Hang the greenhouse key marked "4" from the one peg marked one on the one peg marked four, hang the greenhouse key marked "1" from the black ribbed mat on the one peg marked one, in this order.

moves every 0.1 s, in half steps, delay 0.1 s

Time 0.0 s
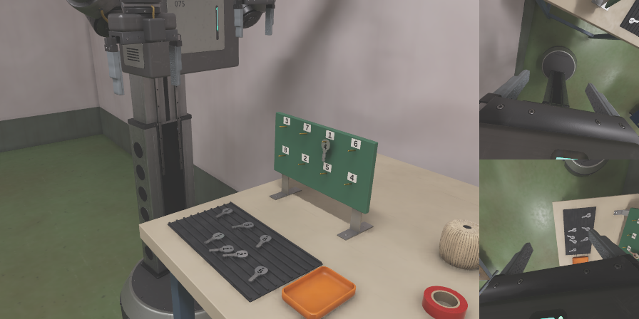C522 R458536434500600500572500570110e401451455 L510521548500600500428500430110e561441584

hold
B505500500
B518500500
B534500500
B546500499
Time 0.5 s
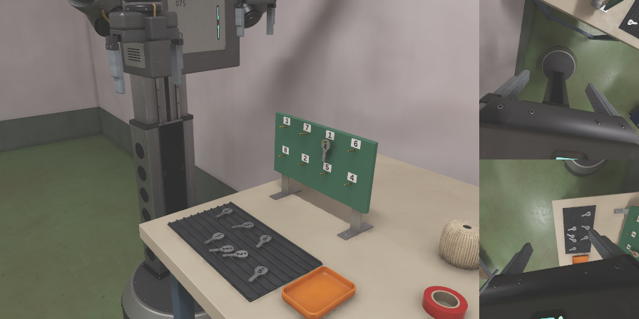C522 R460535432500600499572500570110e403451453 L512520546500600500428500430110e563441582

B549500499
B544500500
B531500500
B514500500
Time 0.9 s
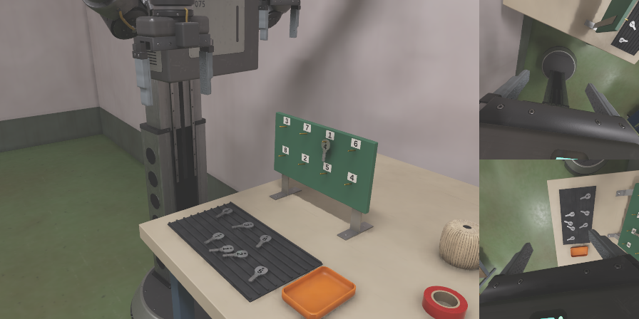C522 R475537416499600501572500570110e416451440 L527521530499600501428500430110e576441569

hold
hold
hold
L505502496
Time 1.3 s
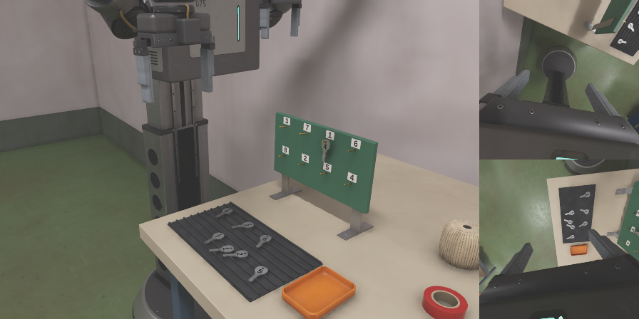C522 R474535417500600499572500570110e418451438 L526520531500600500428500430110e578441566

hold
hold
hold
hold
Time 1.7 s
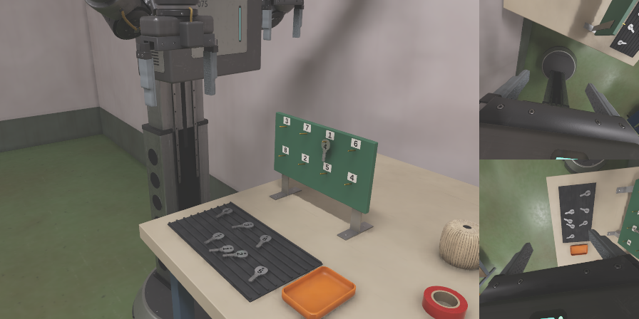C522 R476537415500600500572500570110e418452437 L528521529500600500428500430110e579441566

hold
hold
R498500492495492497500
R490496489491482492500
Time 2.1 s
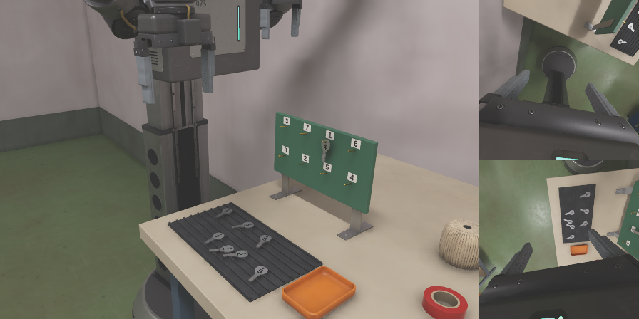C522 R475536416500600500572500570110e418451437 L527521530500600500428500430110e578441566

R479490488486474489500
R475488487482468487500
R479490485479466485500
R484494484477466484500
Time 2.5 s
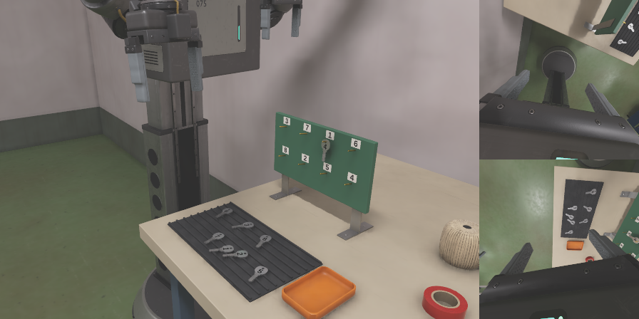C522 R471534414508599491558503581110e410452438 L527521530500600500428500430110e579441566

R488498486477466484500
R490500489477468484500
R493502491475470483500
R495504492473470484500
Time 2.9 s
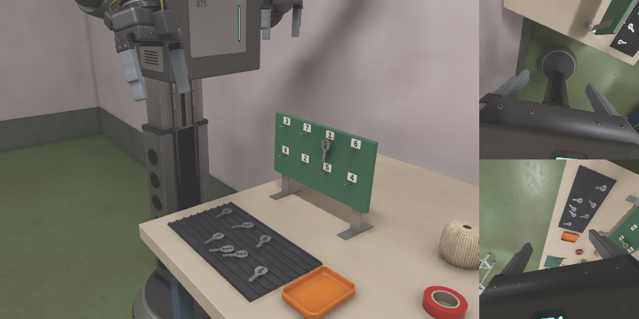C522 R469534411524594478537512592110e393459440 L527521530500600500428500430110e579441566

R499508495471472483500
R502510497471472483500
R505510499471472483500
R508510498471472483500
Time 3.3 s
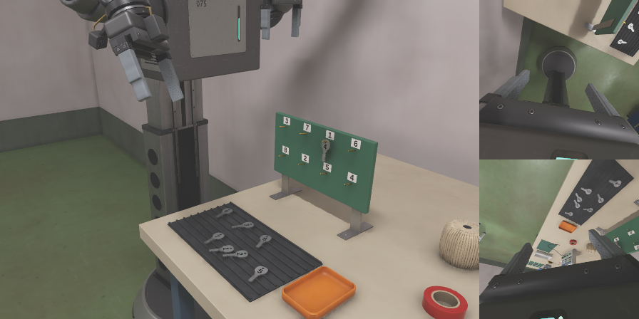C522 R469536410538587468524525594110e384467440 L527521530500600500428500430110e579441566

R512512500471472483500
R513512501471472483500
R515514502471474483500
R517514503470474484500
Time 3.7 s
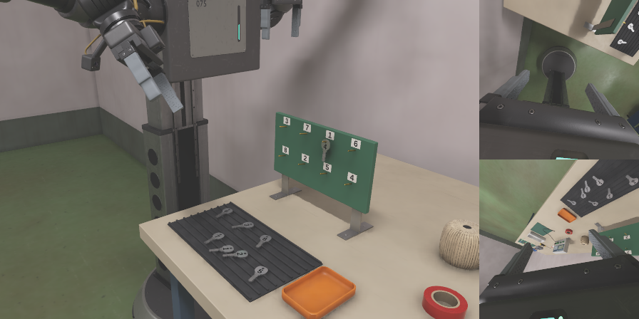C522 R471538410554574461510541591110e374481441 L527521530500600500428500430110e579441566

R520516505470474484500
R522514506470474484500
R524514507470474484500
R523514504470474484500
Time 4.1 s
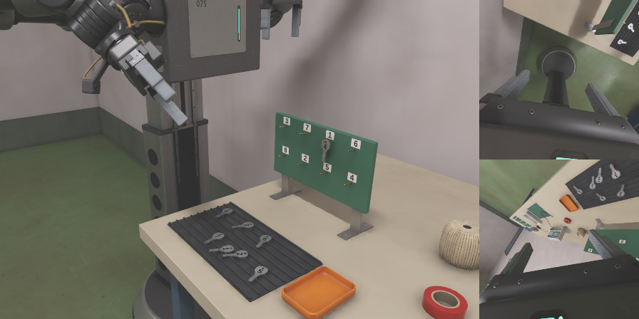C522 R475541411568559458500558582110e366498443 L527521530500600500428500430110e579441566

R525516505470474484500
R526516507468474483500e477564526
R529516510467472485500
R529514510467472485500
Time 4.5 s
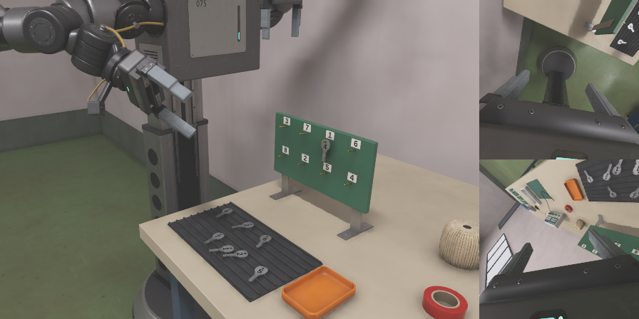C522 R480544412581544460494573568110e362512448 L527521530500600500428500430110e579441566

R531514511466472487500
R531514511466474487500e510502492
R532514510468476488500e513532494
R532514510468476488500
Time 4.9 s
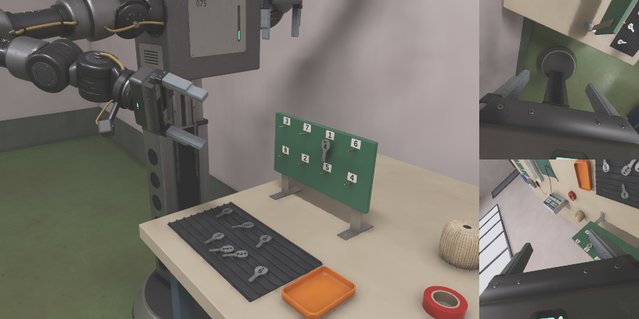C522 R486547414590528467490587548110e362515448 L527521530500600500428500430110e579441566

R534514513468476488500
R533514515468474488500
R535514516467474489500
R534514513467476489500
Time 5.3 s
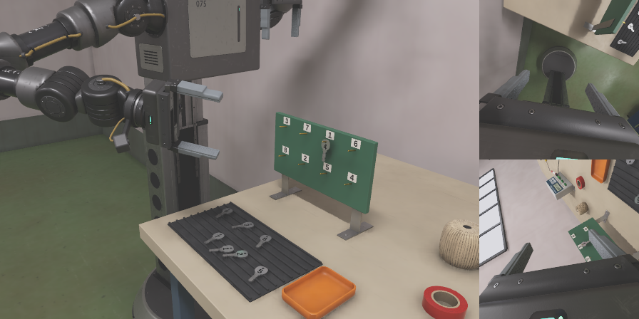C522 R493550416597513480492597524110e366534450 L527521530500600500428500430110e578441566

R536516514465476488500
R534516513464476490500
R533514515464476490500
R533512515464478490500
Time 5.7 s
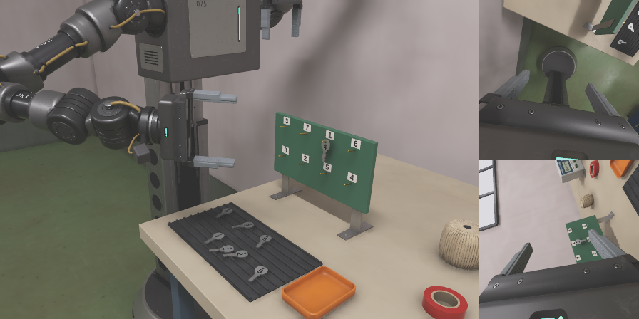C522 R499552419600504492496600503110e371543450 L527521530500600500428500430110e578441566

R535514516464478490500
R535514516465478493500
R535514516463478492500
R533514515463480492500
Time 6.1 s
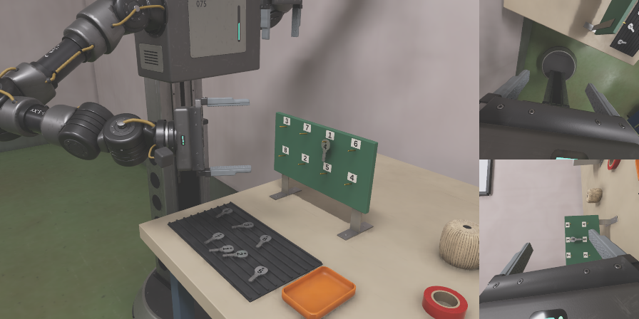C522 R505555422600498506504598479110e378549448 L527521530500600500428500430110e578441566

R533516515463480492500
R530514516463480492500
R530514516463480492500
R530514516463482492500
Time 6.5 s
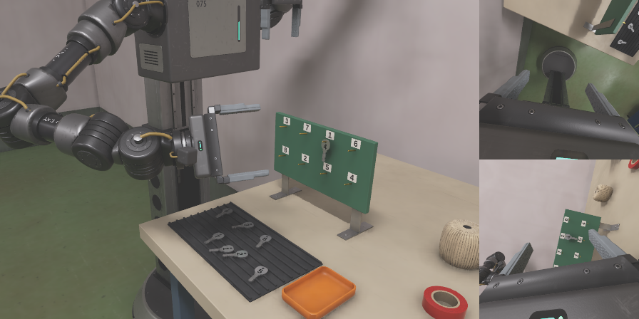C522 R512558425598495521514589456110e387552445 L527521530500600500428500430110e578441566

R531514514461482491500
R528514515461482491500
R527512514461482491500
R527512514461482491500
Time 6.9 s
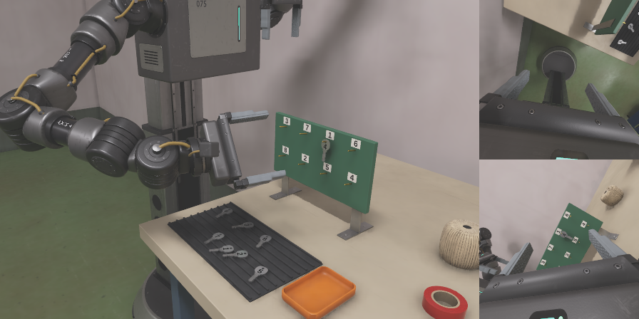C522 R517561427594496534526574438110e395552441 L527521530500600500428500430110e578441566

R527512514461484491500
R525514513461484491500
R525514513461486491500
R523512512460484490500
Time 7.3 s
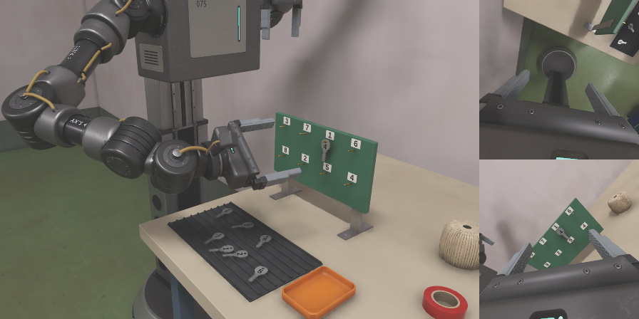C522 R523563430589500545539551423110e405549435 L527521530500600500428500430110e578441566

R523512512460484490500
R524512510460484490500
R524514510462486489500
R524514510462486489500
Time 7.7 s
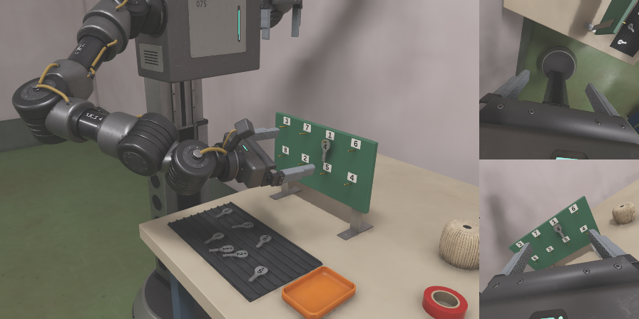C522 R527566432584507553550526418110e413544431 L527521530500600500428500430110e578441566

R522514511464486490500
R520512510466486491500
R515508507474490493500
R510506503481494496500
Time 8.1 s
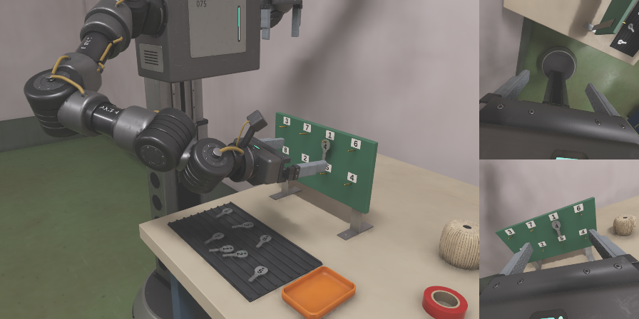C522 R531568434580513558558506419110e418541429 L527521530500600500428500430110e578441566

R505502503489498498500
hold
hold
hold
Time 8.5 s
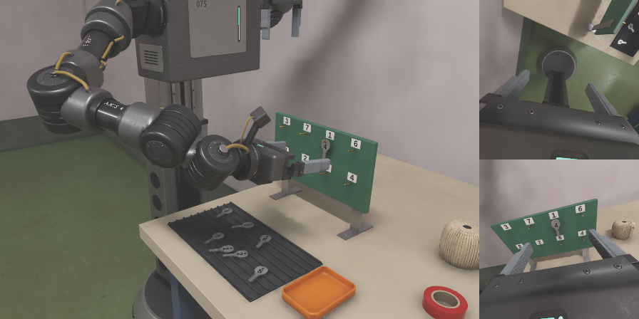C522 R532569434580515558559500419110e420539428 L527521530500600500428500430110e578441566

R512508512501500498460
R525516524502500497460
R537522536503500495460
R541520536504500493460
R539516535503500495460
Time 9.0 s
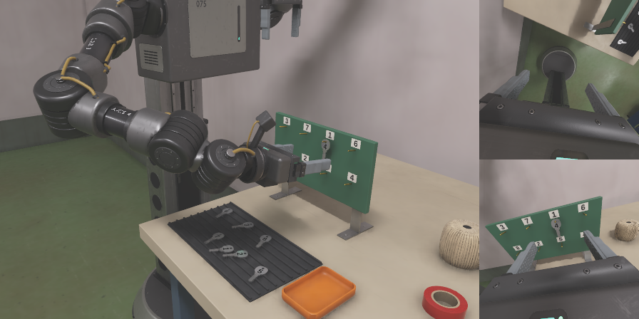C522 R537571439580513559559500419077e424544430 L527521530500600500428500430110e579441566

R537512532502500497460
R531506523500500500460
R524504519500500500460
R517500510500502500473
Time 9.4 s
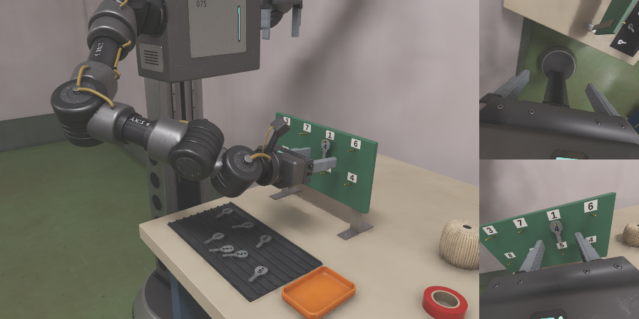C522 R543574444580510559559500420053e428546431 L527521530500600500428500430110e579441566

R511502509
hold
hold
hold
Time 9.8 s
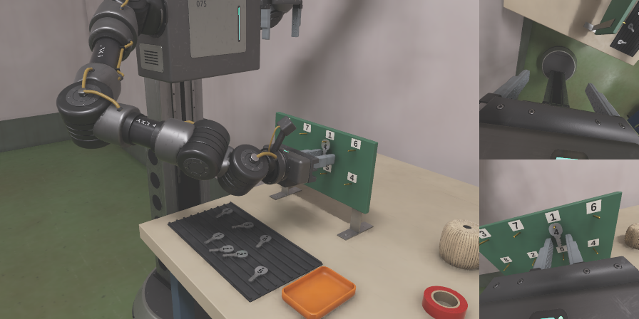C522 R545574446580510558559500419026e430547432 L527521530500600500428500430110e578441566

R500498500500500500474
hold
hold
hold
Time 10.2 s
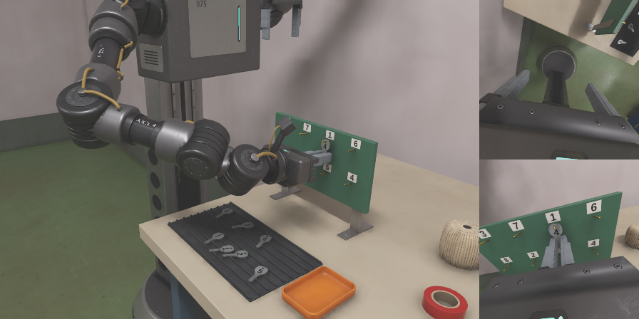C522 R545574446580510558559500419007e430547432 L527521530500600500428500430110e579441566

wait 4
R497500501
R495498497
R488496493
R480494486
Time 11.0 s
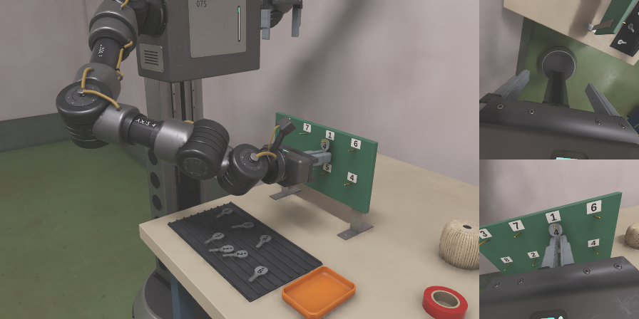C522 R545574445580510558559500419007e429547431 L527521530500600500428500430110e579441566

R476496481
R484512469499500502500
R497532458498500503500
R517554448497500505500
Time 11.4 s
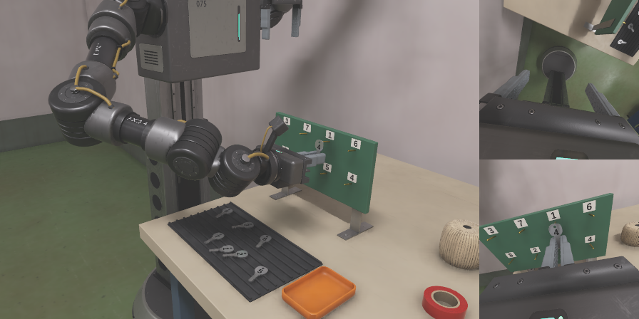C522 R541574442581511558559500419007e427546431 L527521530500600500428500430110e579441566

R532570442496500507500
R537570445496500507500
R533558457494500506500
R526540476
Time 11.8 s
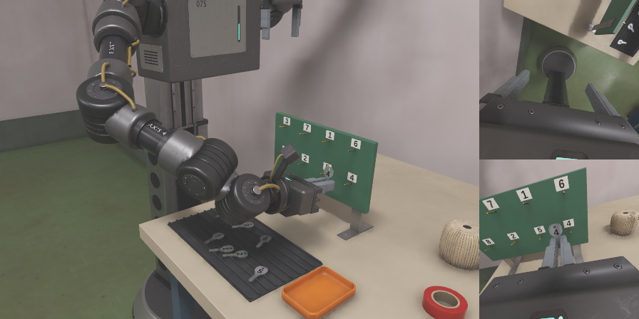C522 R546587430580515559559501419007e446544432 L527521530500600500428500430110e578441566

R522522495
R515510502499500502500
R510504503
hold
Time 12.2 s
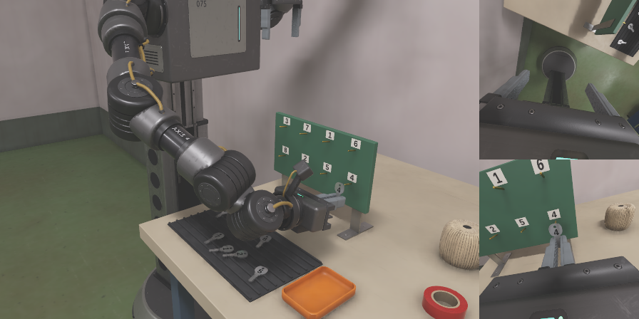C522 R550591428579517558559500419007e452544434 L527521530500600500428500430110e578441566

hold
hold
hold
R504500505
R508500510
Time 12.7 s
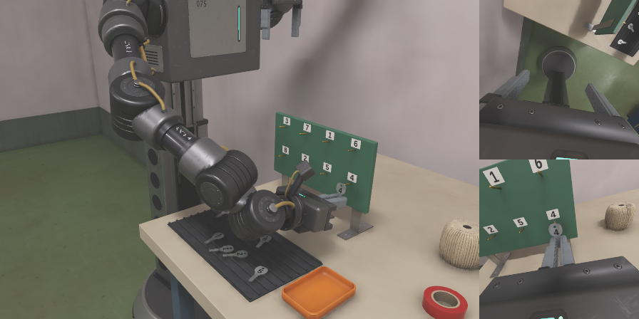C522 R551591429579517558559500419007e452544434 L527521530500600500428500430110e579441566

R512500512
R511502509
R511502509
R511502509
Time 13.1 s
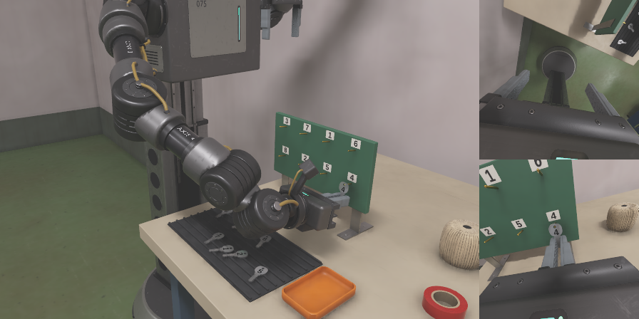C522 R553591430579517558559500419007e453545434 L527521530500600500428500430110e579441566

R513502510
R512502507
hold
R503500502
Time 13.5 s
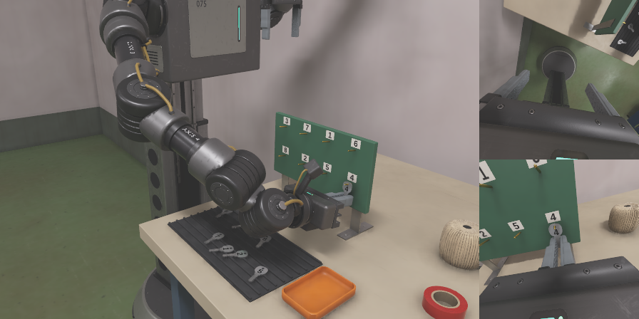C522 R555592432579517558559500419007e454545435 L527521530500600500428500430110e579441566

hold
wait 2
R500500500500502500515
hold
R498500499500500500500
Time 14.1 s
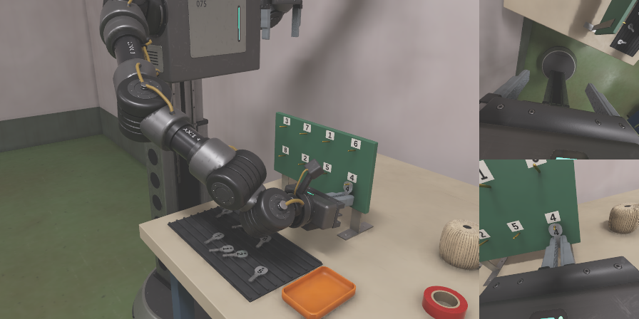C522 R555592432580517558559500419007e454546435 L527521530500600500428500430110e579441566

R498500499
hold
hold
hold
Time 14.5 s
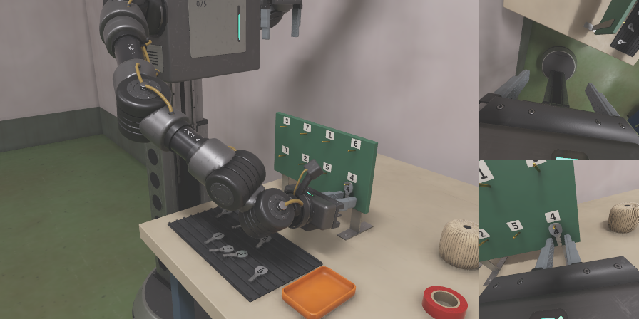C522 R555592432580517558559500419022e454546435 L527521530500600500428500430110e579441566

hold
R491498495
R474494482
R456492472497502505500
R446494470495504513500
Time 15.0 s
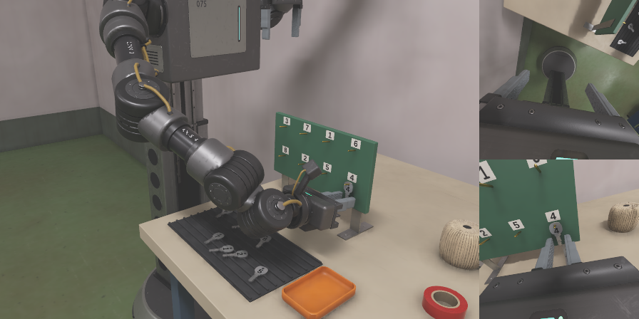C522 R552591430580518558559500419022e451544433 L527521530500600500428500430110e579441566

R444500476491506523500
R443506482489508531500
R443508487486510536500
R442508488485510537500
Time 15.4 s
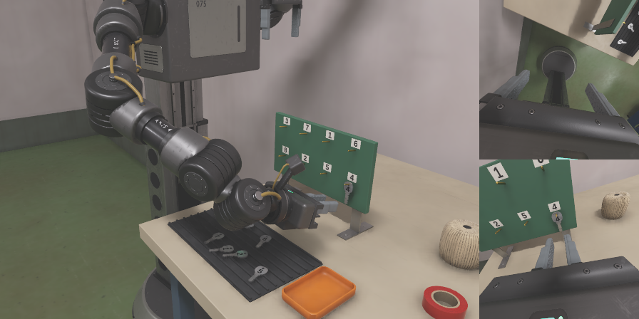C522 R543592426579530554555503417022e441540429 L527521530500600500428500430110e579441566

R441508486484510539500
R441508486484510539500e456464488
R441508486485512537500e463466487
R440508487485512537500
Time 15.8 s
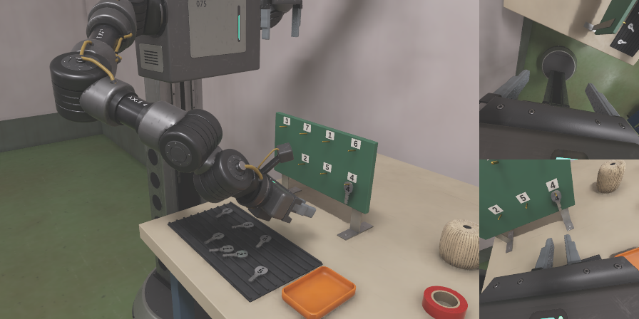C522 R532593423571555544548507412022e430532426 L527521530500600500428500430110e579441566

R439506485484510539500
R438506486484510539500
R438506484484510539500
R438508486485510540500
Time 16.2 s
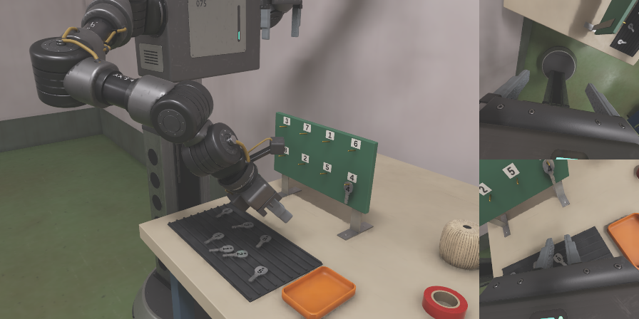C522 R520595420558575531539508408022e424525424 L527521530500600500428500430110e579441566

R437504485484512539500
R438504486484512539500
R437504485484512539500
R438504486486510538500
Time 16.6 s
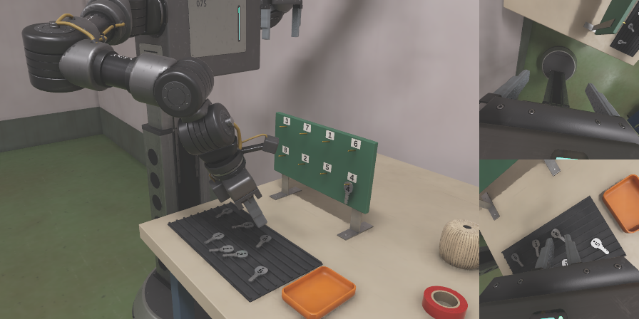C522 R506596417536592517528507404022e424518422 L527521530500600500428500430110e579441566

R437504488486510538500
R437502488486510538500e528466496
R442502488486510536500e534458494
R452498490487508530500e530458497
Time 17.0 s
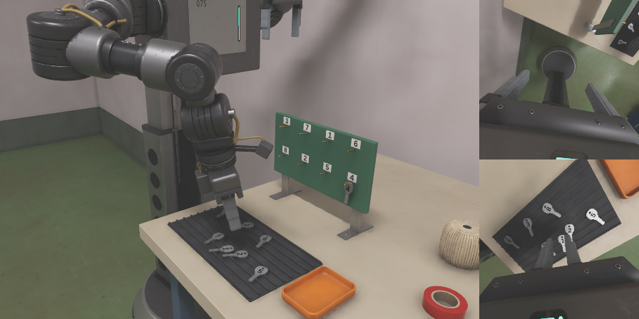C522 R495597415516598507521504402022e427514422 L527521530500600500428500430110e579441566

R466504494491506523500e529472499
R481514496e522486499
R491522499499502506500e517496499
R497516498e507498500
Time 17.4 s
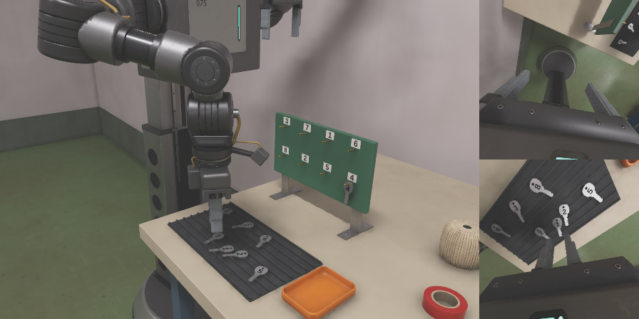C522 R488598413501600501516500401022e432508421 L527521530500600500428500430110e579441566

R500510500e504498500
R499504502e503496499
Re500498500
hold
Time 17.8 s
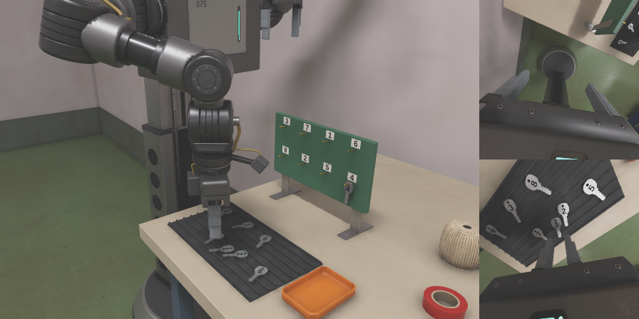C522 R488600413500600500516500401022e433508421 L527521530500600500428500430110e578441566

hold
R498516499500496500500
R496534500
R496546500500496500500
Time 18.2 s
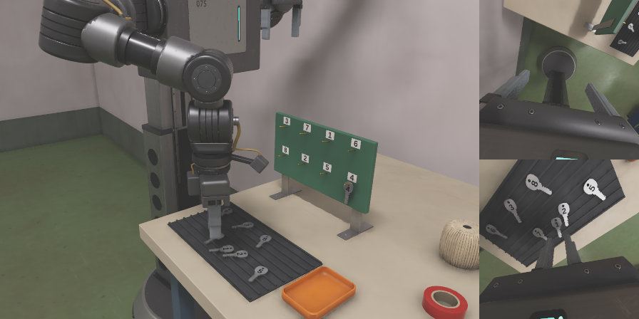C522 R488601413500600500517500401022e433508421 L527521530500600500428500430110e579441566

R497542501
R500532500500498500500
R500522500
R500514500
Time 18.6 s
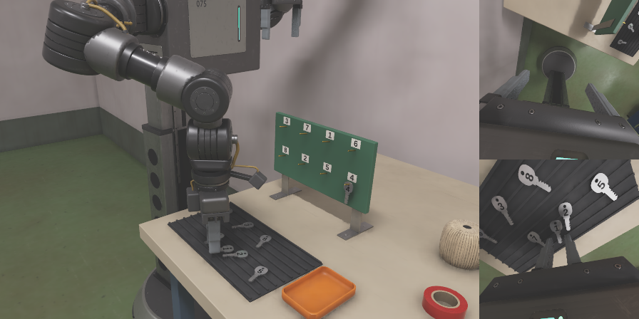C522 R487609413500600500519500402022e434512422 L527521530500600500428500430110e579441566

R499510502
hold
hold
hold
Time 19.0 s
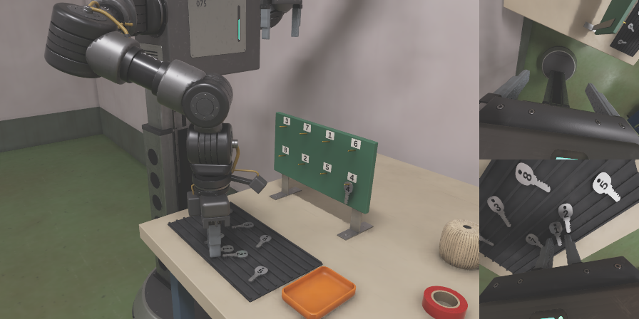C522 R487610413500600500519500402022e434513422 L527521530500600500428500430110e579441566

R499506502500500500478
R499504502
hold
hold
hold
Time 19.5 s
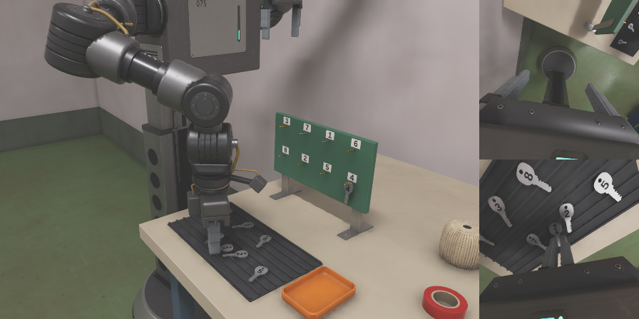C522 R487610413500600500519500402007e434513422 L527521530500600500428500430110e579441566

R499500497
R501482498
R504460500502498497500
R518444509505496487500
R534446518510494476500
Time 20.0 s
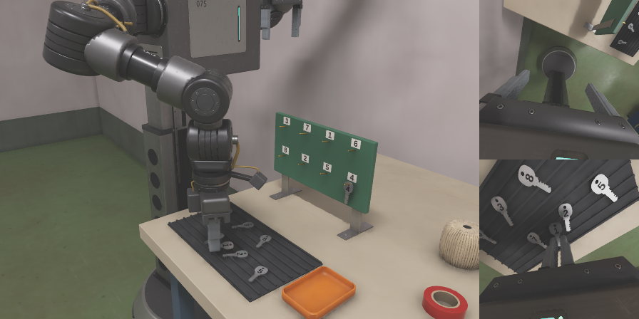C522 R488607413501600500519500402007e433512422 L527521530500600500428500430110e579441566

R545456522514492469500
R550466525517490464500
R551472524516488461500
R555472526517488459500
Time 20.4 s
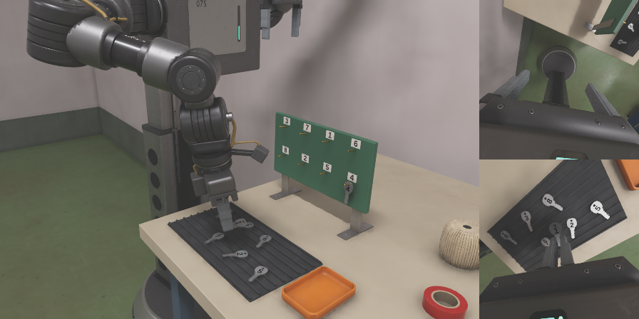C522 R495598417518598509524504403007e426510421 L527521530500600500428500430110e579441566

R552470526516490461500
R552470526516490461500
R550470525516490461500
R550470525516490461500
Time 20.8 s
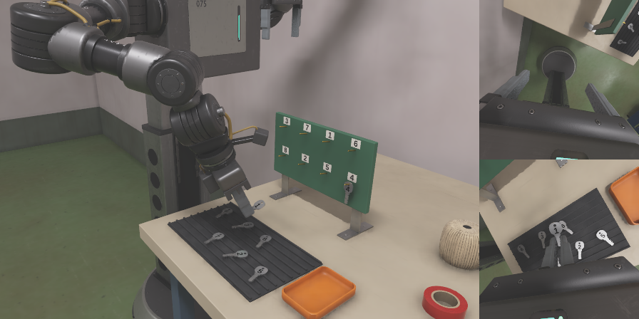C522 R505593422541589521533507406007e419512422 L527521530500600500428500430110e579441566

R550470525516490461500
R549470527516488461500
R550466525517488459500
R547466526518490462500
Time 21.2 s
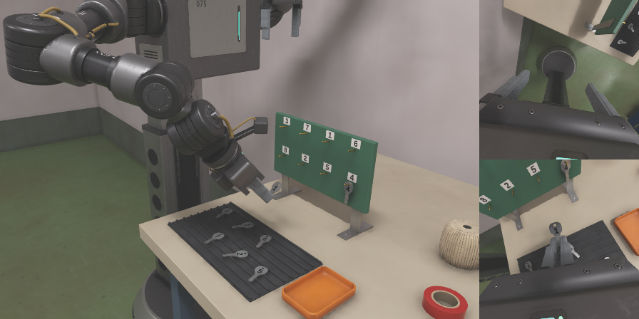C522 R515587427560573534542508409007e416517423 L527521530500600500428500430110e579441566

R547466526518490462500
R547466526516490461500
R547466526516490461500
R546466525516490461500
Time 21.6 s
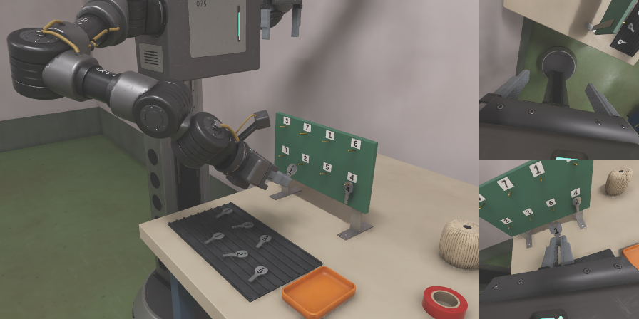C522 R524580432573551546550506414007e416524424 L527521530500600500428500430110e579441566

R544468524515490463500
R540472522515490467500
R536476522512492472500
R533484520510496480500
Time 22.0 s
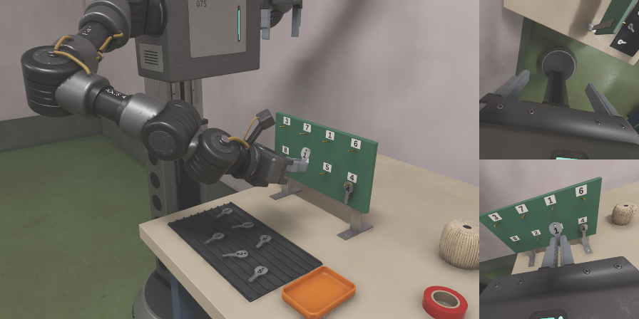C522 R532574436579527555557502418007e420531425 L527521530500600500428500430110e579441566

R528494519504498489500
R526500518
R520502514
R513502510
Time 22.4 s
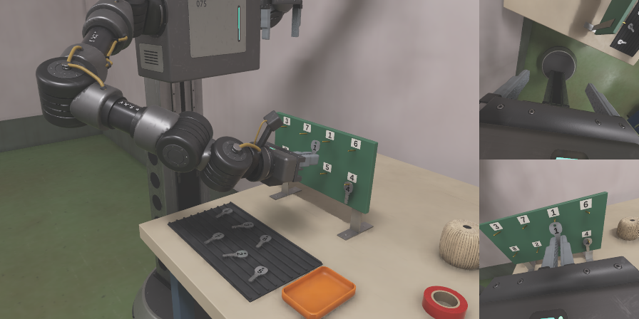C522 R538573440579518558559500419007e424536427 L527521530500600500428500430110e579441566

hold
hold
hold
R502500504
R507500509
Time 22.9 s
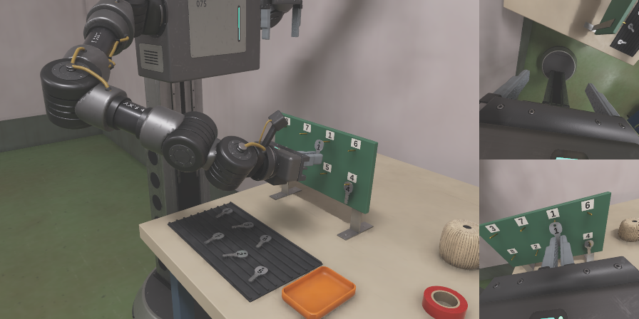C522 R540573441580518558559500419007e426536427 L527521530500600500428500430110e578441566

R510500511
R511502509
R511502509
R511502509
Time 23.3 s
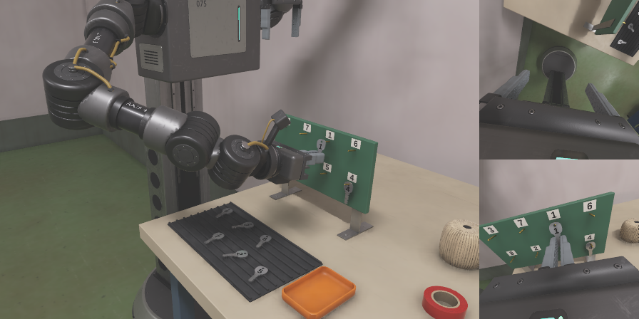C522 R541573443579518558559500419007e427537427 L527521530500600500428500430110e578441566

R511502509
R511502509
hold
hold
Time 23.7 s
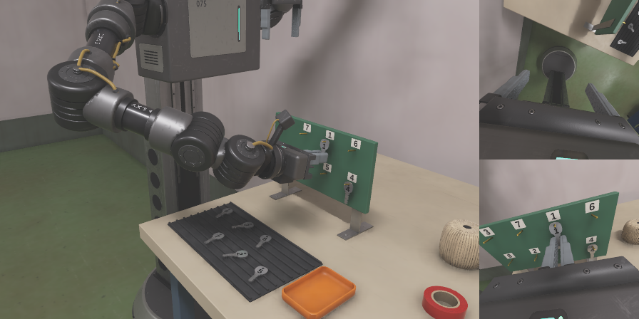C522 R543573444579518558559500419007e429538427 L527521530500600500428500430110e578441566

R500500500
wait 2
R500500500500500500540
R502500501500500500540
R502502501500500500540
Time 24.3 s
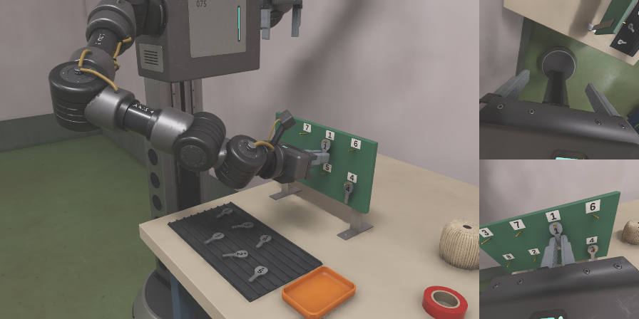C522 R544574444580518558559500419017e429538427 L527521530500600500428500430110e579441566

R500502500500500500540
R498500499500500500540
R500498500500500500540
R499498502500500500540
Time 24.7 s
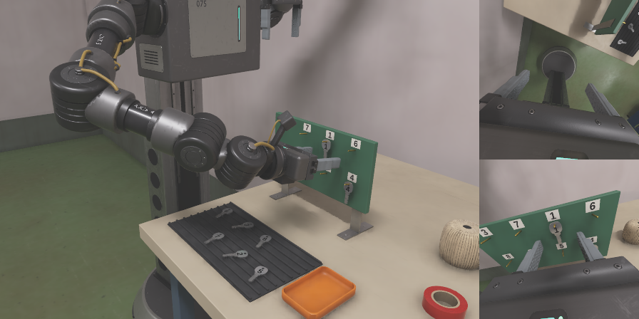C522 R544574444580518558559500419074e429538427 L527521530500600500428500430110e579441566

R499500502500500500529
R500500500
hold
hold
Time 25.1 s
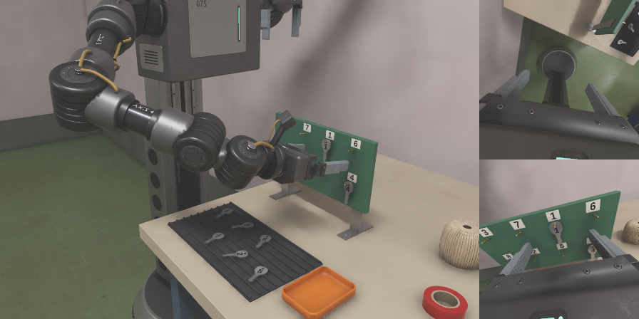C522 R544574444580518558559500419110e429538427 L527521530500600500428500430110e579441566

hold
R491498495
R477494484
R459488471
R447482464
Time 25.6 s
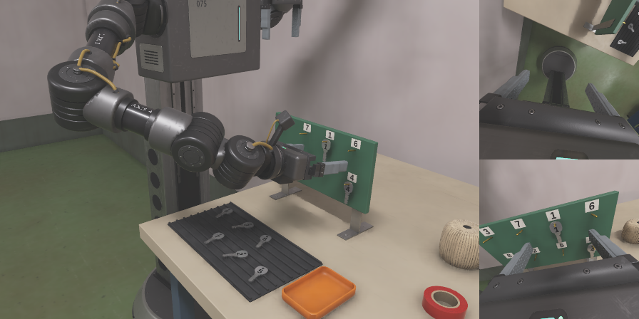C522 R541573443580518558559500419110e426537427 L527521530500600500428500430110e579441566

R443478459
R445476463
R456478469
R468484479
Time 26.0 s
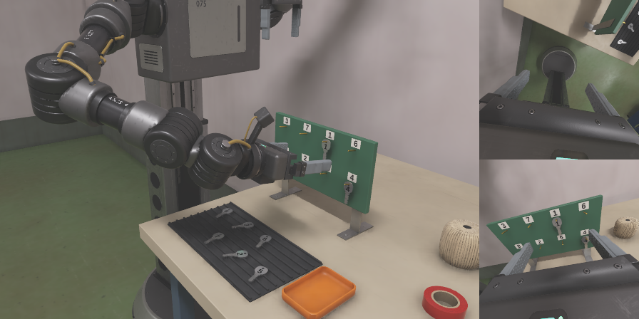C522 R532570436580518558559500419110e419533426 L527521530500600500428500430110e579441566

R482492487
hold
hold
hold
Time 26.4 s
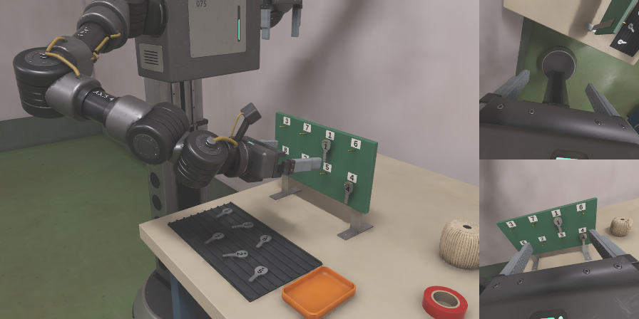C522 R527568433580518558559500419110e416531426 L527521530500600500428500430110e579441566

hold
hold
hold
hold
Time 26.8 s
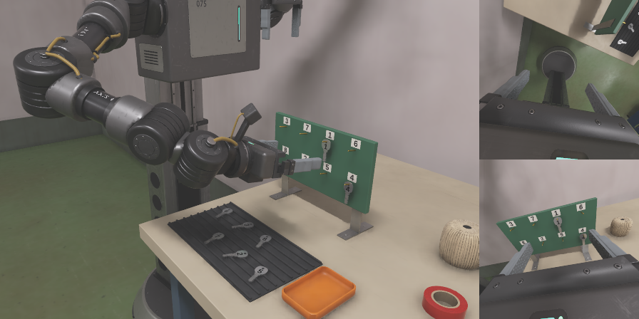C522 R528568433580518558559500419110e416531426 L527521530500600500428500430110e579441566

hold
hold
hold
hold
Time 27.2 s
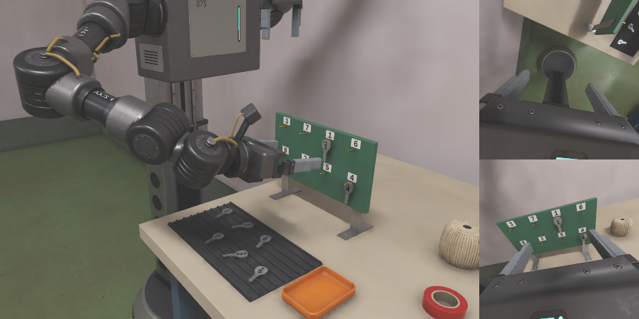C522 R528568433580518558559500419110e416531426 L527521530500600500428500430110e579441566

done
